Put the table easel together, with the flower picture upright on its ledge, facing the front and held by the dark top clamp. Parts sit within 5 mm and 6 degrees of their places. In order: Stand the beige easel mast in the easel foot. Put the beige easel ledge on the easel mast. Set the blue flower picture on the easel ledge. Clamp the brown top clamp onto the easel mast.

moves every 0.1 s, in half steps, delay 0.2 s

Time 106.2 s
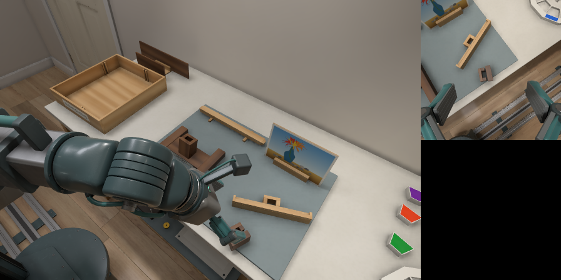C548 R510613306554582519533501405096e455571302

hold
B500505500
B500518500
B500532500
B500539500
B500533500
B500517500
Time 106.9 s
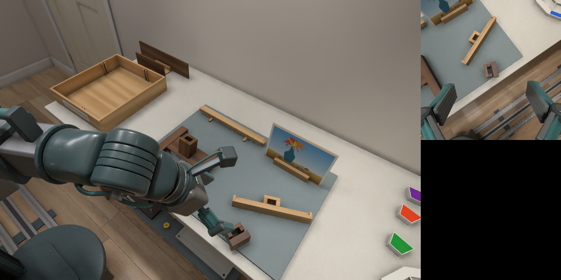C548 R503613311554582519533501405096e451571306

hold
hold
hold
hold
hold
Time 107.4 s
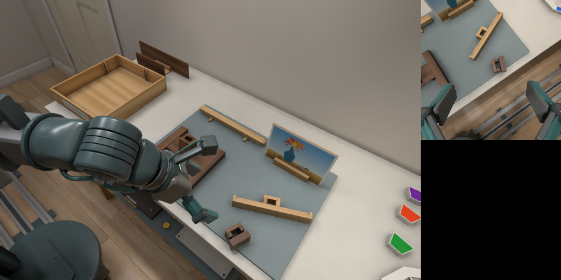C548 R499613315554582519533501405096e444571311

hold
R501504518492488499500
R503510536482474499500
R505518560470456498500
R506524574460440497500
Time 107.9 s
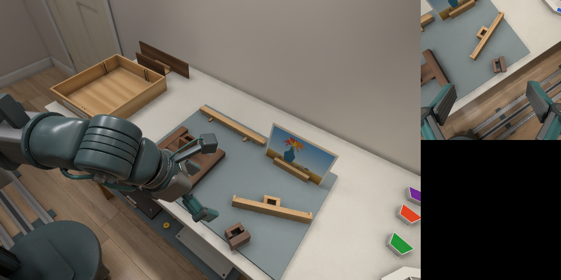C548 R499613317554582519536498407096e444571311

R507526584450422496500
R507528590444408496500
R507526588440400497500
R507524584440396497500
R506522578442396497500
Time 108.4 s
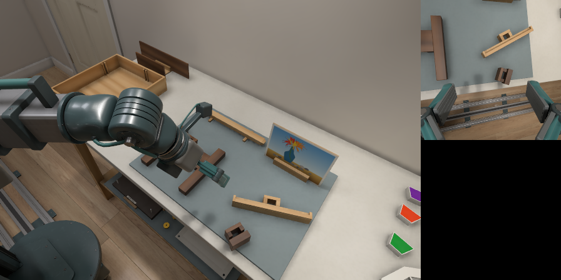C548 R500619333546587516576470443096e448572325

R504522576444394498500
R504522572446394500500
R505522570446392500500
R505522568448392500500
R505520568448390502500
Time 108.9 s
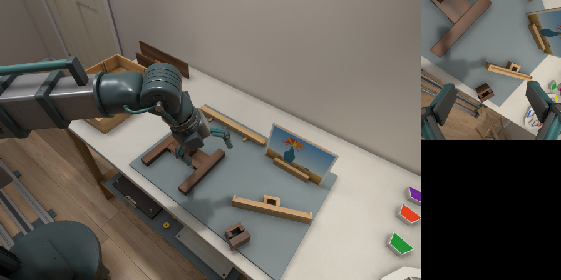C548 R501624350537592510588462528096e454574342

R505520566450390504500
R505518566450390506500
R505520564452390506500
R505518564452388508500
R505520564453388510500
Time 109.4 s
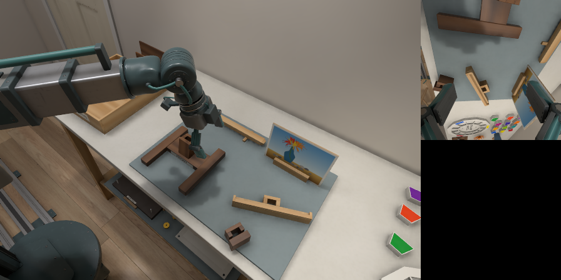C548 R502628364530595501535488593096e460576359

R505520566453388512500
R505520568453388512500
R505520566455388514500
R507518568455390516500
R507520568455390518500
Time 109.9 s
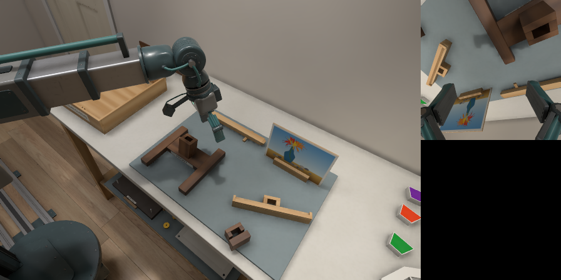C548 R503632379526596490454522586096e464579376

R508522572453390520500
R506522574454390522500
R506522578454390522500
R508522582454392524500
R509526586454394526500
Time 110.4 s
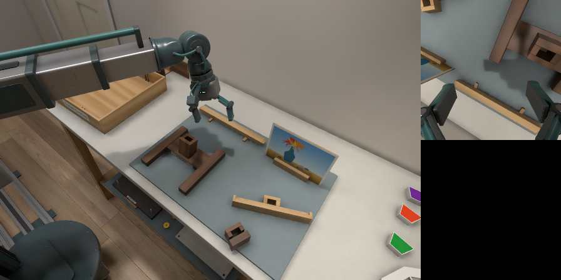C548 R505637394526594478405529514096e467584395

R509526588456400526500
R507524584462414523500
R506522574467430519500
R505518558477450514500
R505512544485466511500
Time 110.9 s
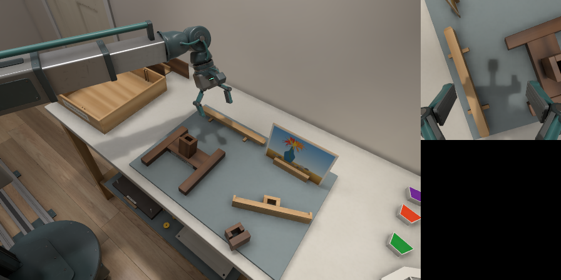C548 R506642412529590468420505440096e468590416

R504506524492482507500
R501502512
R500502504500498500500
hold
R500500500
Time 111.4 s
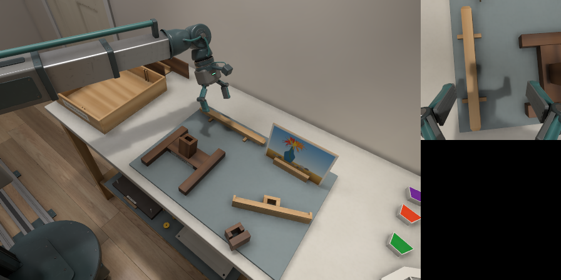C548 R507644419530589466434493425096e469593426

R502502500500500500483
R514518503502498498500
R529538510502496498466
R547562516506494496500
R560580519508494493462
R555588512508494493500
R540586503
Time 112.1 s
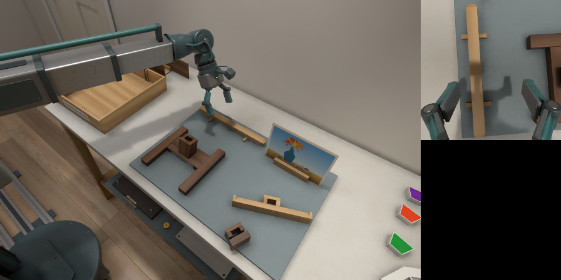C548 R511650421532589468436495424080e472598426

R524570498
R514552495
R508530495
hold
hold
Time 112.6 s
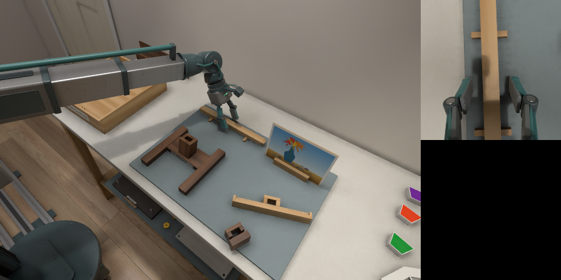C548 R520666422535589471438500422053e478612426

R498498500500500500460
R498498500500500500460
R500500500500500500460
R500500500500500500460
R500500500500500500460
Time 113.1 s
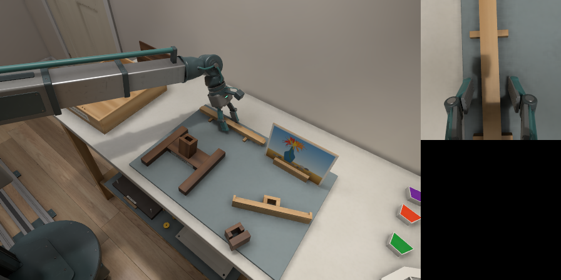C548 R520668422536589471438500422047e478614425

R500500500500500500471
hold
hold
hold
hold
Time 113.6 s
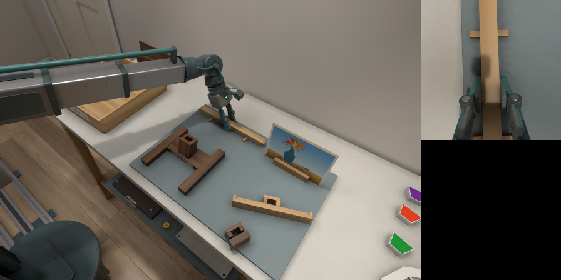C548 R520668422536589471438500422023e478614425

R500476500502500500500
R500452500504502500500
R498420500514512501500
R494402498526522504500
R492392497539534505500
R487390493546540504500
R485394487551544506500
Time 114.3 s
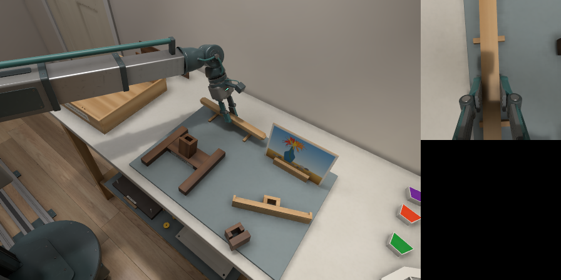C548 R520657422534591476433505426023e479603423

R481400485553544506500
R479408482553544506500
R477414482553544506500
R474418478553544506500
R472422476555544506500
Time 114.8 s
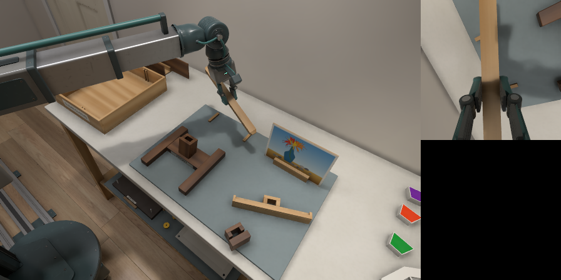C548 R516634419526597502413524456023e479581408

R468426470555546506500
R465428467553546506500
R461432463553546506500
R455436459553544506500
R450442454553544506500
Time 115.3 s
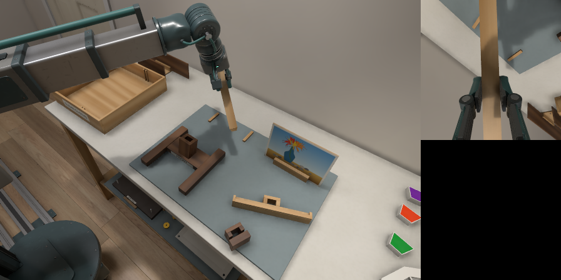C548 R510617414527591531404529499023e471569388

R444448446553544506500
R437462439553544506500
R430480431550544504500
R435510435544538505500
R446536446538532503500
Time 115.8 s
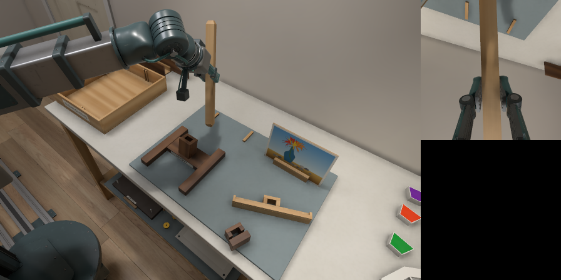C548 R499605403538575554410517540023e453567367

R465550465526522502500
R480550479516514503500
R493534490
hold
hold
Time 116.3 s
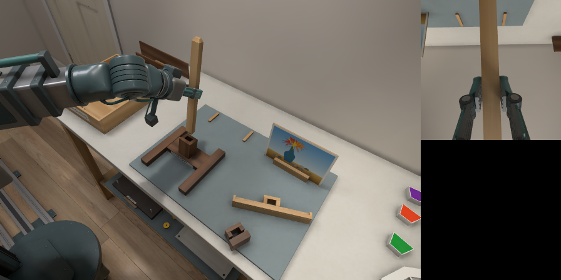C548 R488611393549561562421501562023e436579354

hold
hold
R498508498
R496518496
R496526494
R496528496
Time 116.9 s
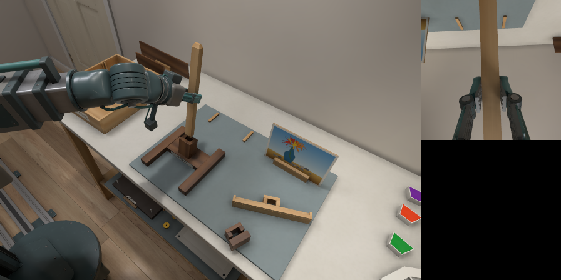C548 R488614392550561562422500562023e435581354

R496530496
R496534496
R496538494
R495542492
R495542492
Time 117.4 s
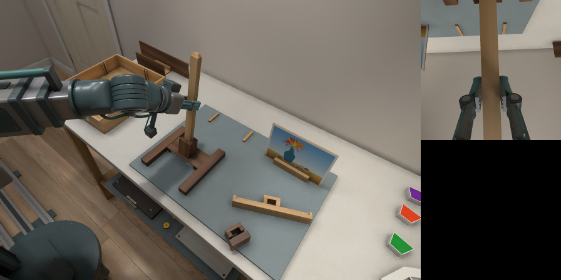C548 R487620391550561562422500562023e434586353

R496536494
R496530496
R498522496498500500500
R498514498
hold
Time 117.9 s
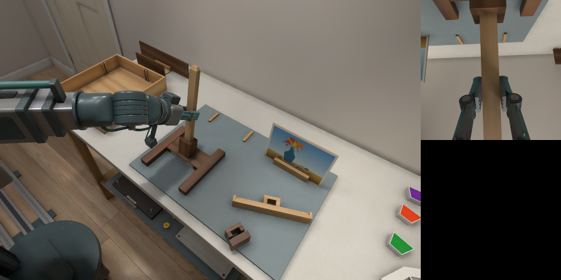C548 R486628390550561562422500562023e433593352

hold
R500500500500500500500
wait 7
R500500500500500500517
hold
hold
hold
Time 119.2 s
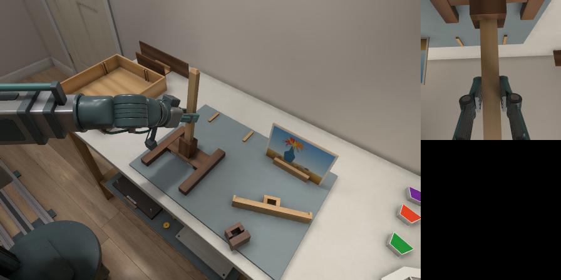C548 R486629390550560562422500562023e433594352

hold
hold
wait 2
R486498481500500500517
R473496460496498498540
R464496429484484495540
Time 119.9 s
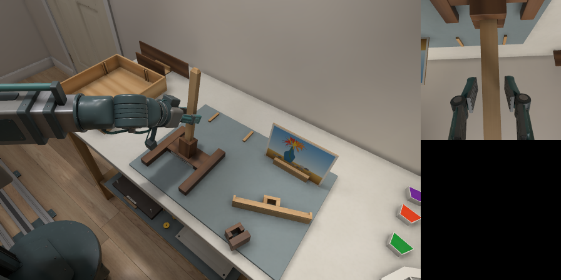C548 R486629390550560562422500562040e433594352

R471500406467468489540
R500514392451450484537
R527528390438440479500
R552536400430432477500
R565540411426428478500
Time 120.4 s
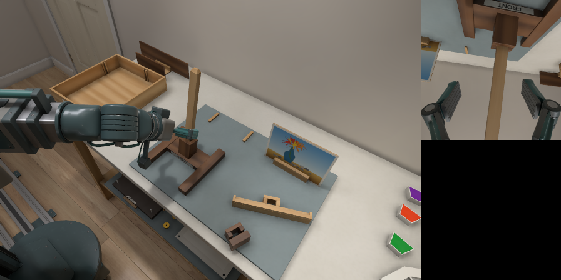C548 R481630373542569558412517544092e431591341

R572540422426428476500
R577540428426428476500
R581540435426428476500
R584540439424428476500
R588540445426428476500
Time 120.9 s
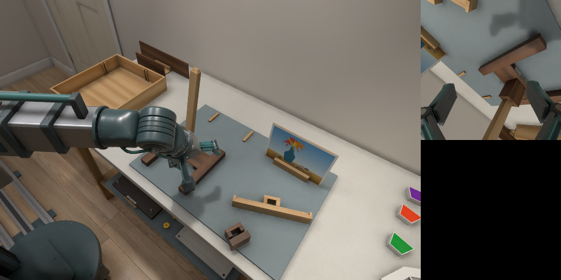C548 R496639354532588534411540478096e451588336

R590538447426428474500
R596538450428430476500
R603538456430432475500
R602536464440442479500
R594532473451452484500
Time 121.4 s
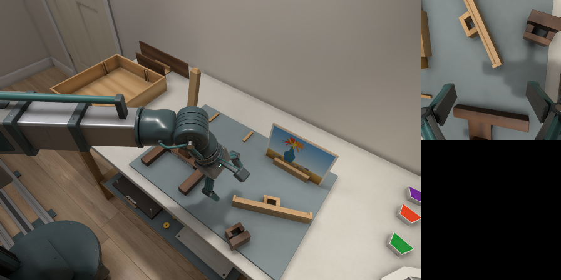C548 R515647342539592502447524419096e467593341

R575524484465466487500
R556516492477478492500
R532508498
R514502499496496496500
hold
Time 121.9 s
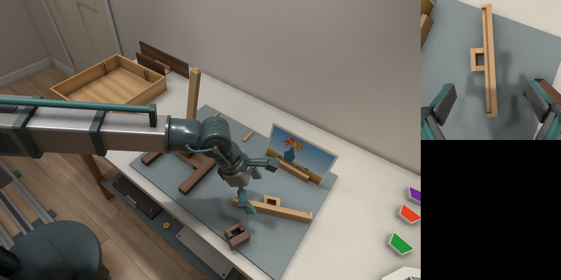C548 R533653338550586488475501403096e479601344

hold
R500500500500500500500
R498502500500500500470
R482516505500500502500
R469532508500500502460
R471554508500500502460
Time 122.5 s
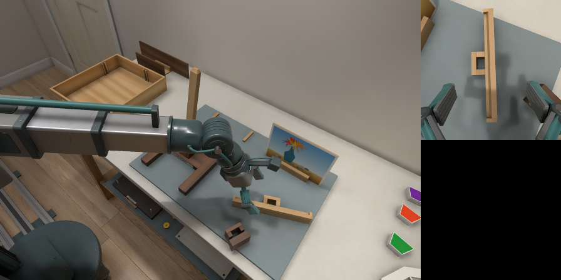C548 R534653338551585488476500403096e480602344

R484568505500500500461
R498566500
R504552500
R506530498
hold
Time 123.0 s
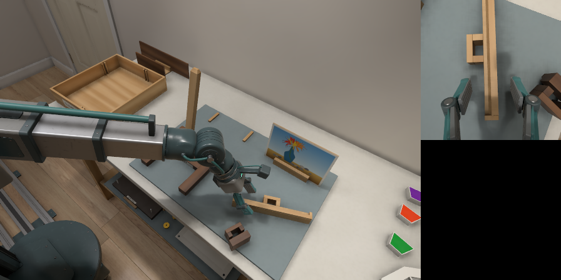C548 R529664339550586488477500403051e476611345

hold
R500498500500500502460
R500498500500500502460
R500500500500500500460
R500500500500500500460
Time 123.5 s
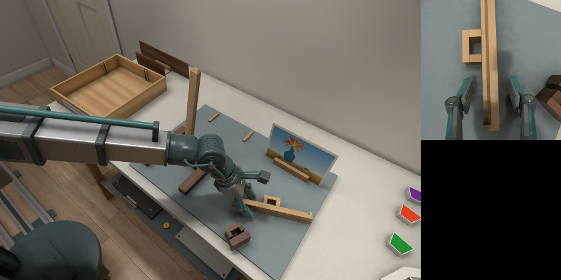C548 R530668339550586488476500403051e477615345

R500500500500500500466
hold
hold
hold
hold
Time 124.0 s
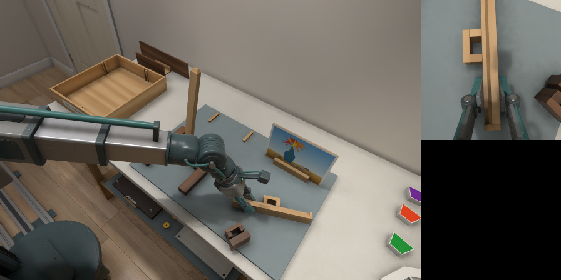C548 R530668339550586488476500403020e477614345

hold
R500476500
R498446500500502500500
R496408502500504500500
R494384506498506500500
R491364513496508500500
R485352519496512500500
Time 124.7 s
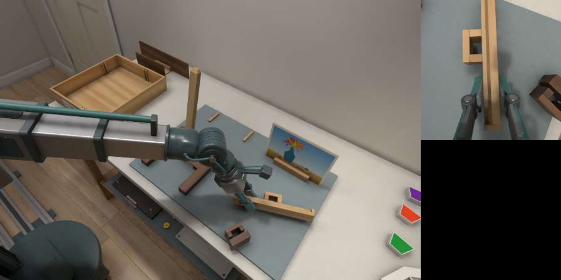C548 R530660339549586487476500403019e477608345

R476348530494514502500
R469350539494514502500
R462356549492516503500
R456362558494516502500
R449370568492518503500
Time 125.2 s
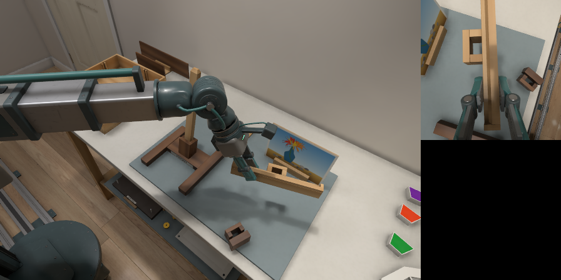C548 R526629343546586480468496405019e475581353

R442378577492518503500
R434386585492518503500
R429396592492518503500
R423406598494518504500
R420418605494518504500
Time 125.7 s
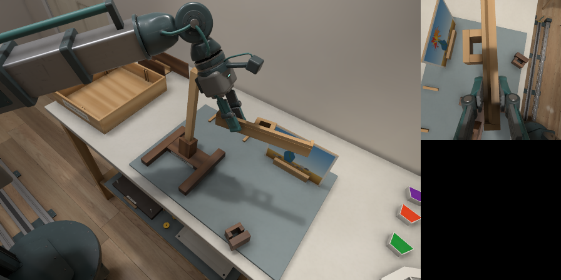C548 R515601358542586470456490411019e467557370

R414430611494516504500
R411442615492516503500
R407456620494514502500
R405472620494514502500
R412496609496512502500
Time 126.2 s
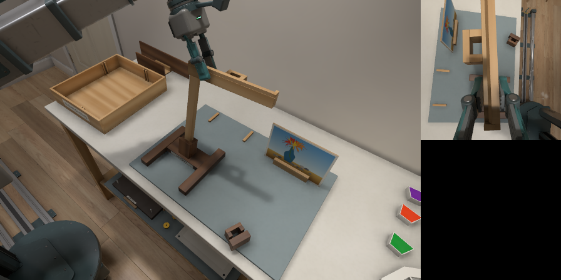C548 R497583381535585461445485418019e455543394

R421516590496508502500
R444536559498506502500
R466544529
R485534509
R496518502
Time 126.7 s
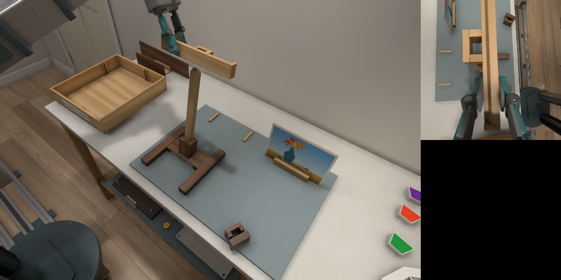C548 R479582402531584455439482423019e442542414

hold
hold
R500500500
R500502500
R498510498498500500500
R500522498
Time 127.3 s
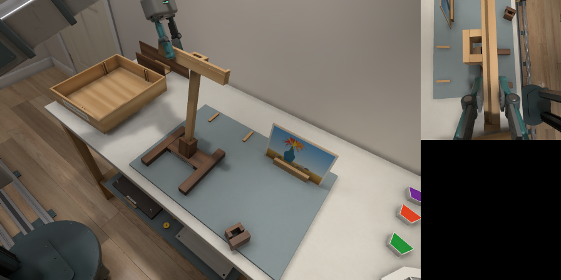C548 R477586403530584456438482424019e441546415

R498532496
R496540494
R493554490
R491570489
R489590487
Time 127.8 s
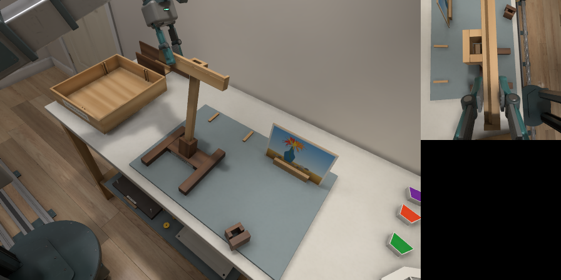C548 R477591403530584455438481424019e440550415

R487606485
R485616483
R484620481
R484620481
R484620481
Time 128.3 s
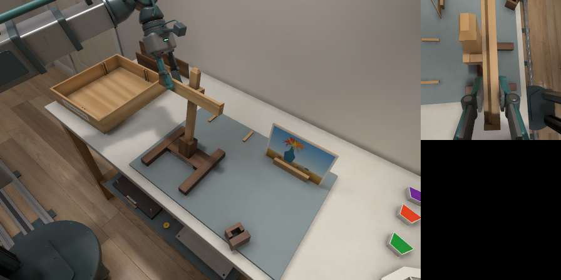C548 R474611400530584455438481424019e437567412

R487614483
R487604485
R489586489
R491566491
R494546494
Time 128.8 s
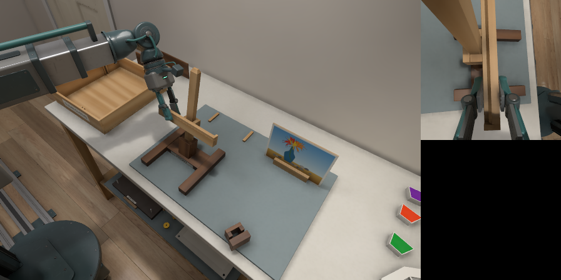C548 R472636396530584455438481424019e434589408

R496532496
hold
R498508498
hold
R500502500500500502500
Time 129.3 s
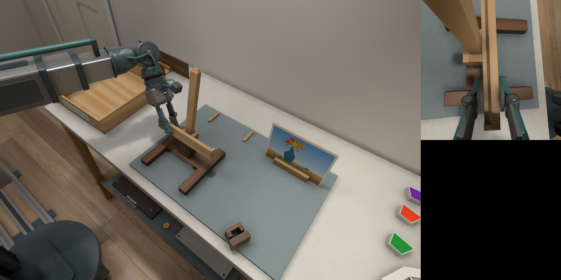C548 R470647395530584455438481424019e432597406

hold
hold
R500502500500500502517
hold
hold
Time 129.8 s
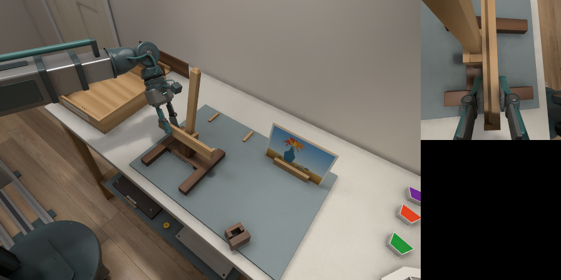C548 R470647395530584455438481424019e432597406

hold
hold
hold
hold
hold
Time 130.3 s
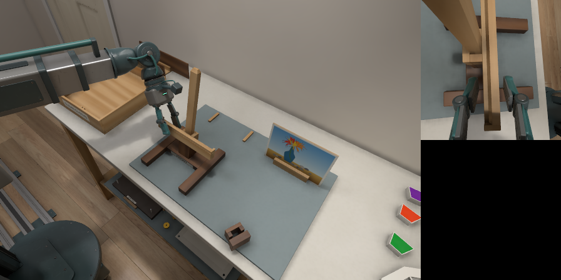C548 R470647395529584455438481424037e433597406

R496476506500500500517
R495452516500500500540
R497422538500500500540
R504402556502500500540
R514386571504500502540
R524376576506500502535
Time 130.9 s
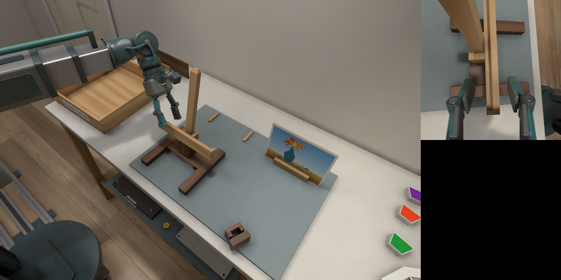C548 R470638398529585455438481424054e432592408

R536372575506500502500
R550372570506500502500
R569376561506500502500
R586380549508500501500
R607394532508502501500
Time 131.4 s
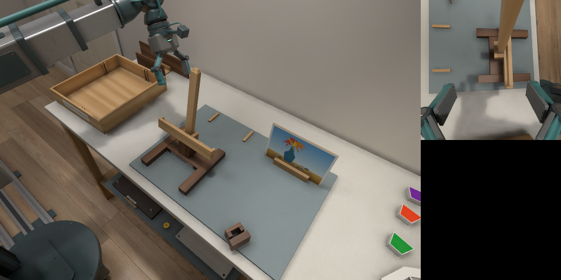C548 R476612414528587459439484423096e439569421

R622408515510500501500
R636432493510500501500
R642454475510500499500
R645480455510502499500
R642500439510500499500
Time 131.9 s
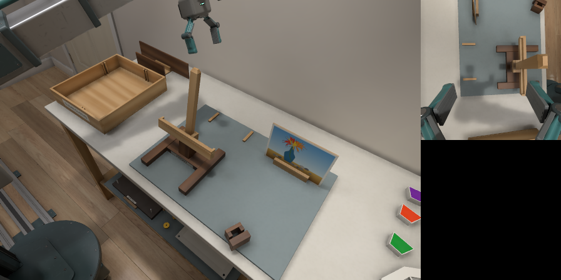C548 R501591419527590465439488422096e462548426

R633522425510500501500
R626538416508500501500
R613556409508500501500
R603568406508500499500
R589578401508500499500
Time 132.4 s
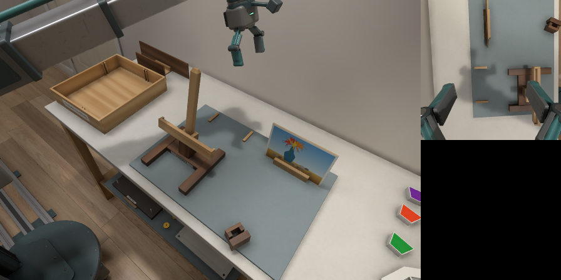C548 R530594404526592472438493422096e491546413

R576586398508500499500
R562592397508500499500
R551592402506500500500
R535582415504500500500
R525570432504500500500
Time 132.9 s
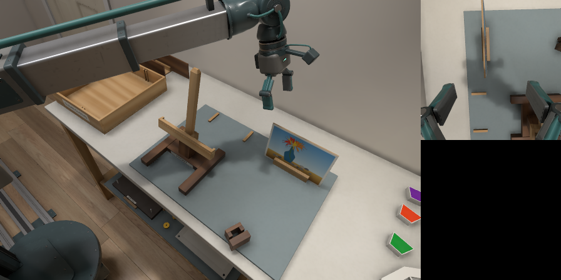C548 R548612383526594477438498421096e509560391

R514552451
R507534467
R503518484
R502508494
hold
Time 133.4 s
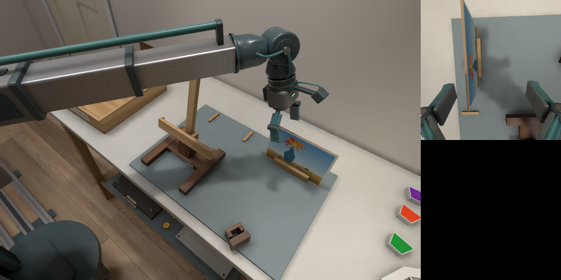C548 R552624370526594480438500421096e513572377

hold
R500500500
R502500502500500500475
R511500515
R524504530500502500460
R536516545500502500460
R542532549500502500460
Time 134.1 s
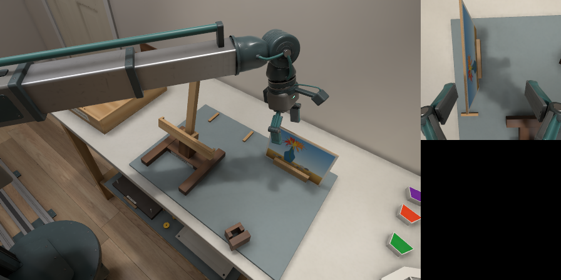C548 R553625370526594479438500421089e514573377

R531548538502500500470
R518558521
R504554506
R502542502500500500500
R500522500
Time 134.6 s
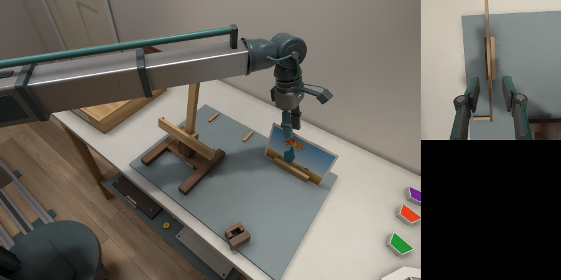C548 R560632378525595480437500422034e521579384

hold
hold
R500500500500500500466
hold
hold
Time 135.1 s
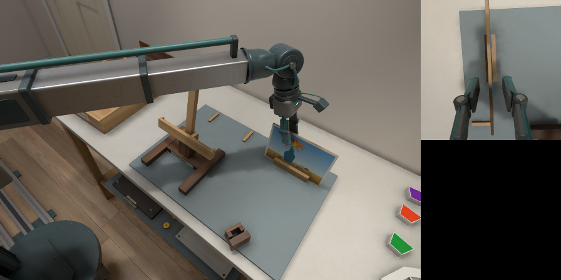C548 R560637379525595480437500422034e521584385

hold
hold
hold
hold
hold
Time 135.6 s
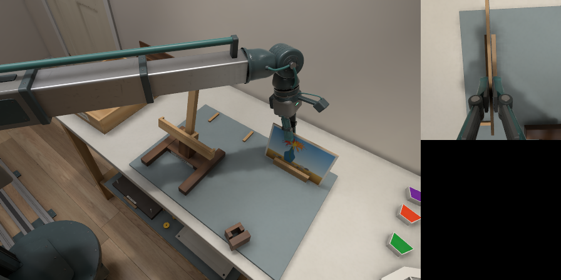C548 R560637379525595480437500422003e521584385

hold
hold
R500476500
R498450498
R491416489
R480394477498500502500
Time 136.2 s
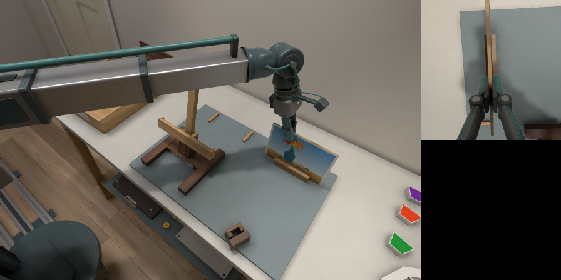C548 R560636379525595480437500422003e521584385

R461380467496500502500
R439374463496500502500
R415382465494500502500
R397390470494500504500
R384404479494500504500
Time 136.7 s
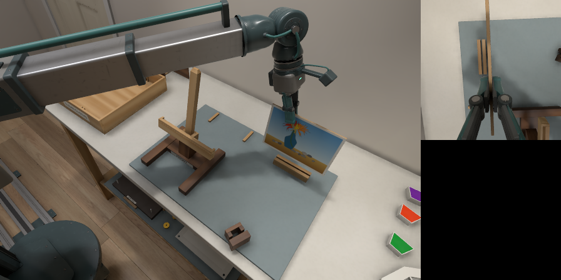C548 R553612373524595478437498422003e516564381

R375414486494500504500
R365426490492500505500
R359438497492500507500
R356450503492500507500
R352460512494500506500
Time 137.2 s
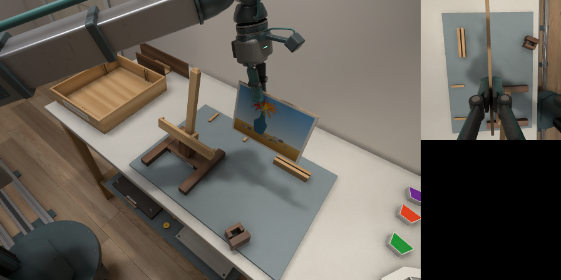C548 R526593369521594474438493422003e493547378

R351472522492502507500
R352486532492502507500
R357506547
R368526562494500504500
R396552580494500504500
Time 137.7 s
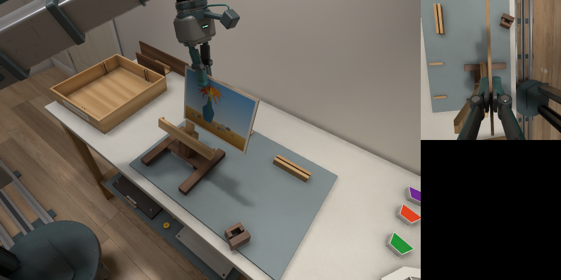C548 R494586373517594469438486423003e465541382

R429574594494500506500
R469584595
R499580584498500504500
R515566563
R519550543
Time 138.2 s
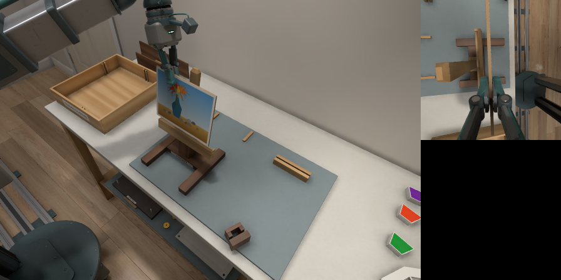C548 R477599391514593466438481424003e447551398

R512530523
hold
hold
hold
R502506500
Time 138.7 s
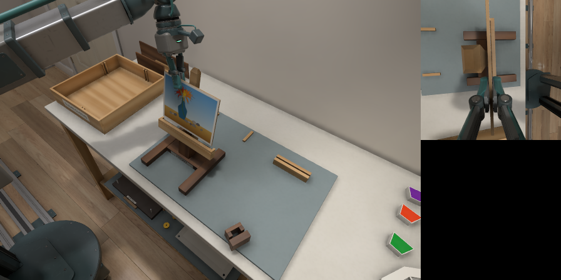C548 R479607398514593466438481424003e450560406

R502512502
R502516502498500498500
R500516502
R500514500
R500512500
hold
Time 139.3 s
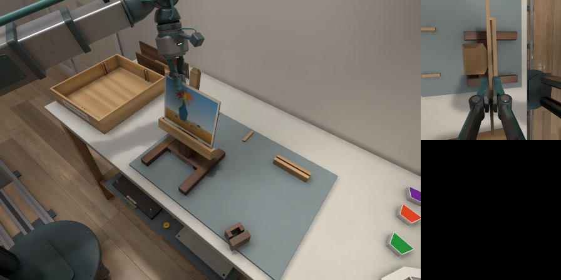C548 R480609398514593465438481424003e450562406

hold
hold
R500500500500500500516
hold
hold
hold
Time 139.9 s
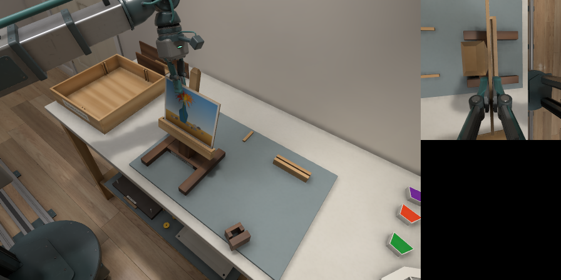C548 R480611398514593465438481424003e450563406

hold
hold
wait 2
R498476506500500500517
R501450512500500500540
R513418517504506500540
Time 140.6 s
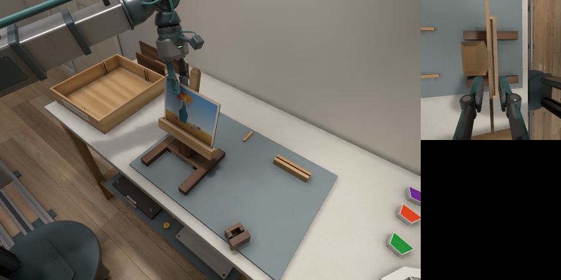C548 R480611398514593465438481424022e450563406

R531400512508516499540
R557398484516528497540
R576410448520538496540
R585440409524546496540
R585470385526550494528
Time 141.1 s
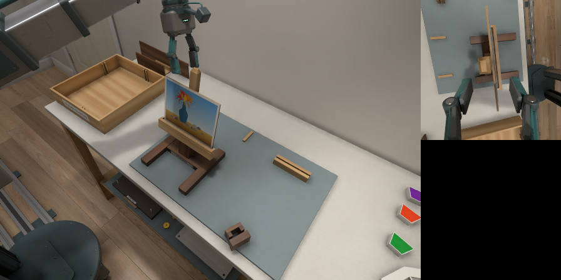C548 R486593399512594469430486430061e456548407

R578500372530556494500
R572520368531560492500
R564538369532562494500
R558550369534564493500
R550564372533566491500
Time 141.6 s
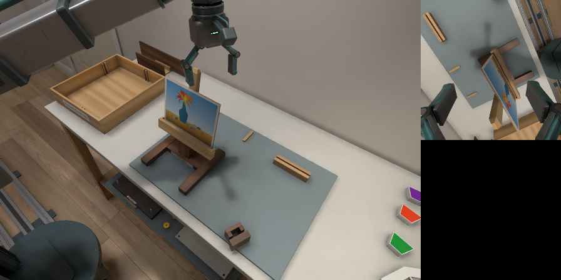C548 R503589374507599486408501462096e475540380

R544574374533568491500
R537584381533566491500
R531592385533566491500
R525600390533564491500
R520606394533564491500
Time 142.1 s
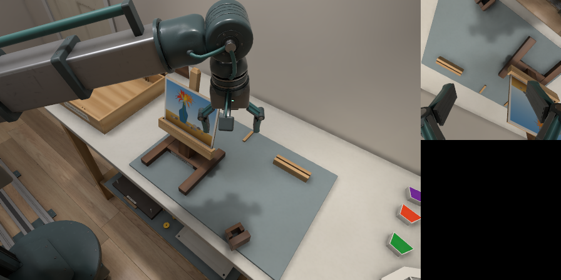C548 R513604347511599508401510512096e483552345

R514614403532560494500
R509620407530556494500
R503624415526550494500
R498622424522546494500
R495610438518536495500
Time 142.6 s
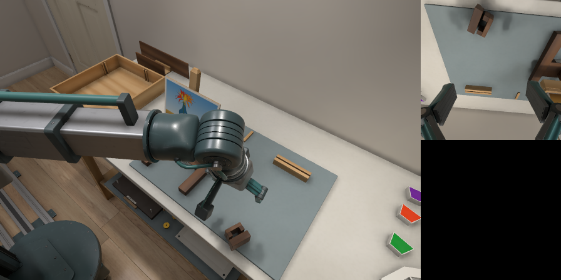C548 R517629325523594524418506556096e480574318

R492592452514528497500
R493568466508518497500
R494546478504512498500
R497526488
hold
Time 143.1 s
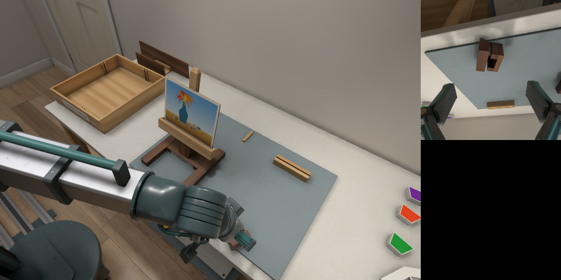C548 R516650313532590528433500574096e474596304

R500502498500500500500
R500500500
hold
R500502502500502500490
R502514506500508502500
R505526510500516502481
R509540511500526502500
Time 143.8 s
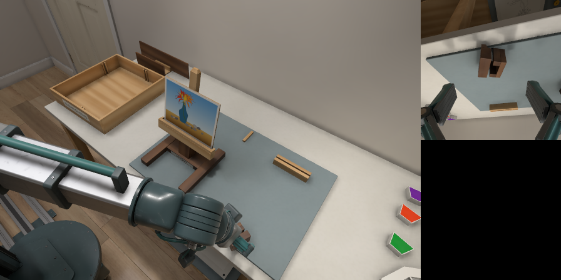C548 R516652312533590528435500576096e473599303

R509546513500532500482
R511554511500528500500
R511556509500520500500
R511548507
R508538505
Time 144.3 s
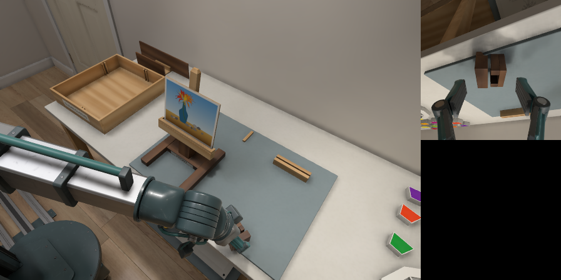C548 R517660315537590522449500586072e472606308

hold
R502510500
hold
R500500500500500500460
R500500500500500500460
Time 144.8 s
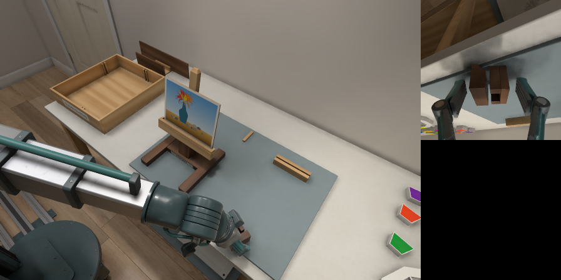C548 R519667316538590521452500588072e473612309

R500500500500500500460
hold
R500500500500500500460
R500500500500500500460
R500500500500500500490
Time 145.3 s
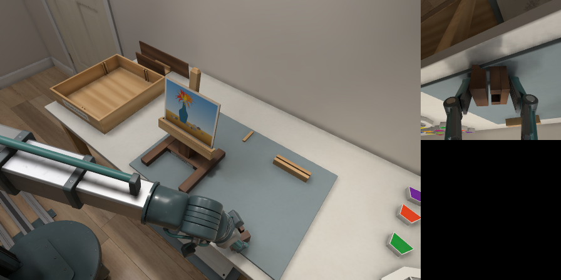C548 R519668316538590521452500588046e473612309

R500500500500500500490
R500500500500500500490
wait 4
R500474500
R498446502500502500500
R496408506498508500500
R495382516496516500500
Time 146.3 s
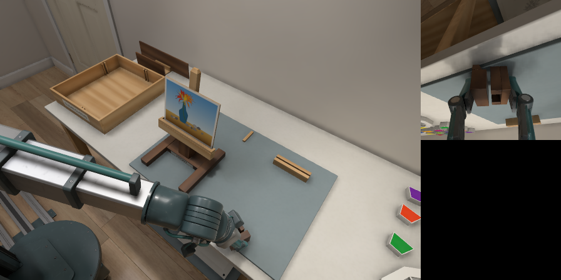C548 R519667316538590521452500588044e473612309

R492366531496524500500
R487358545496530500500
R483358562494536500500
R480360574494540500500
R476368584492542501500
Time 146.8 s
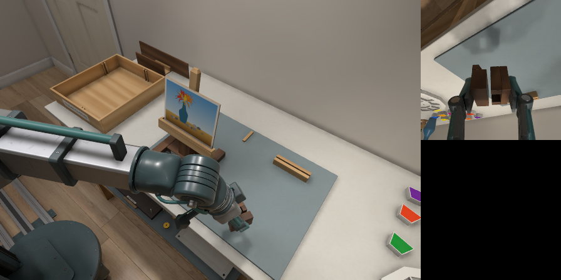C548 R518642320540591514464502593044e471590316

R475374590492544501500
R473380596492546501500
R472384602492546501500
R468390607492548501500
R467394611492548501500
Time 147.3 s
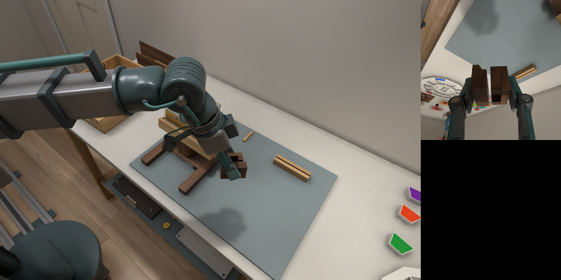C548 R513614338540591496494507600044e465566340

R465400615492548501500
R463406621492546501500
R462414625492544501500
R458422630494542500500
R454434634494540500500
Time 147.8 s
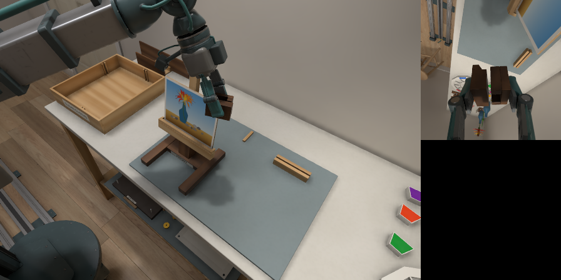C548 R505591362535591476529513595044e462547370

R452452634494536500500
R453488620494530500500
R457524596496524500500
R468550557498516502500
R480552524
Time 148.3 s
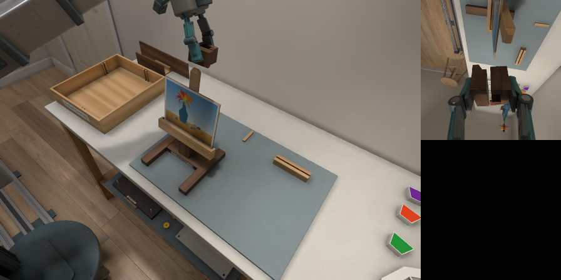C548 R496578390527589463555518582044e459536401

R490538505
R496518498502502500500
hold
hold
hold
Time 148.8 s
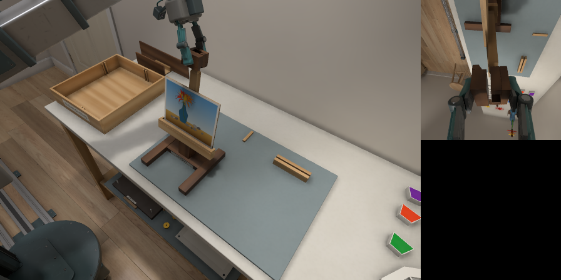C548 R491586397523589460561519577044e457543408

R500510498
R500520498
R498528496
R498530496
R496534494
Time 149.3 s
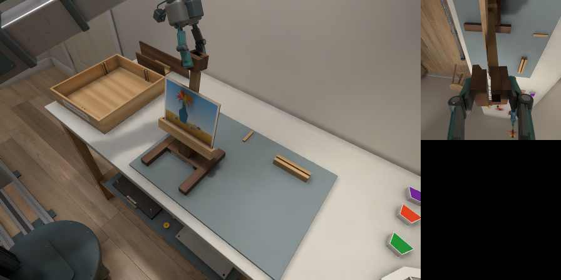C548 R491588397523589460561519577044e457545408

R496540494
R493548492
R493552492
R495546492
R496538494
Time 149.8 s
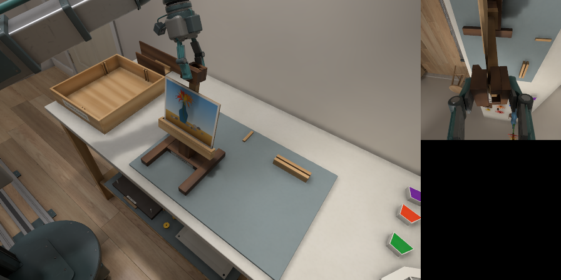C548 R490597396523589460561519577044e456552407

R496530496
R496522498
R498514498
hold
hold
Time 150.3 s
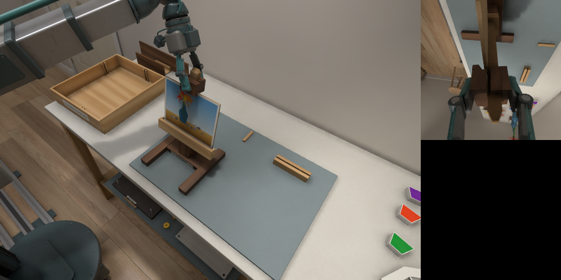C548 R489604395523589460561518577044e454559406

hold
R500502500500500500517
hold
hold
hold
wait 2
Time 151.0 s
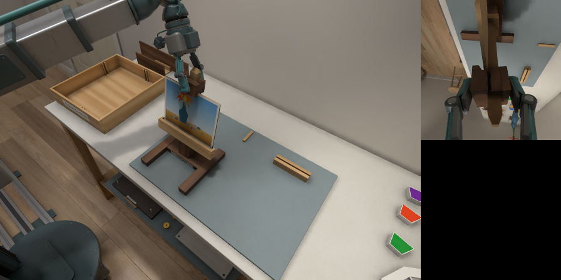C548 R489605394523589460561518577056e454560406

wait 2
R498478506500500500534
R495454512
R485422515
R469408512
R445418494
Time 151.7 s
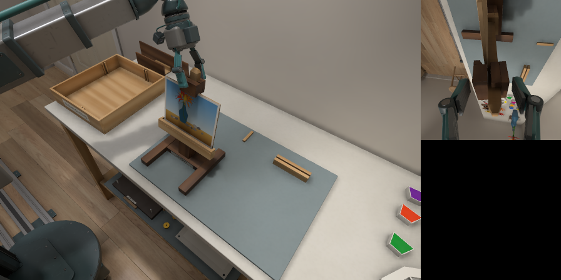C548 R488600396523589460561518577062e454557406

R426440478
R423470470
R436488475
R461498485
hold
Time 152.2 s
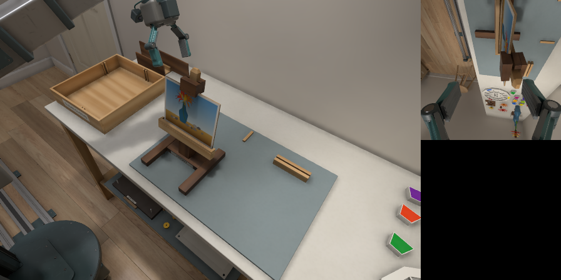C548 R476586393524589461561518577093e444544405

hold
hold
hold
hold
hold
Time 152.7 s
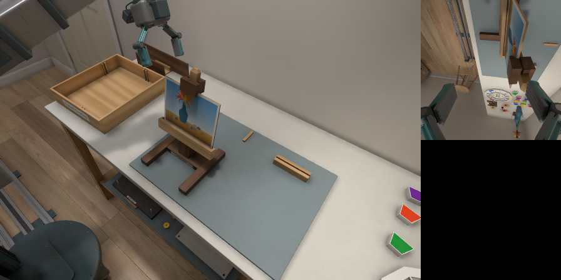C548 R472586392523589460561518577095e439544403

hold
hold
hold
hold
hold
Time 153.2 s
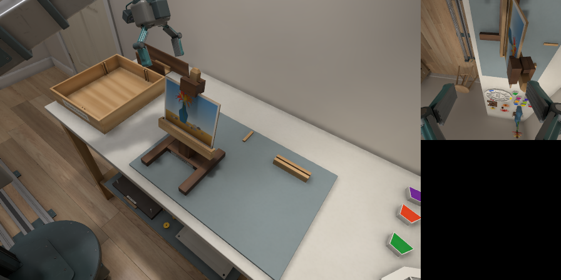C548 R472586392523589460561518577095e439544403

done
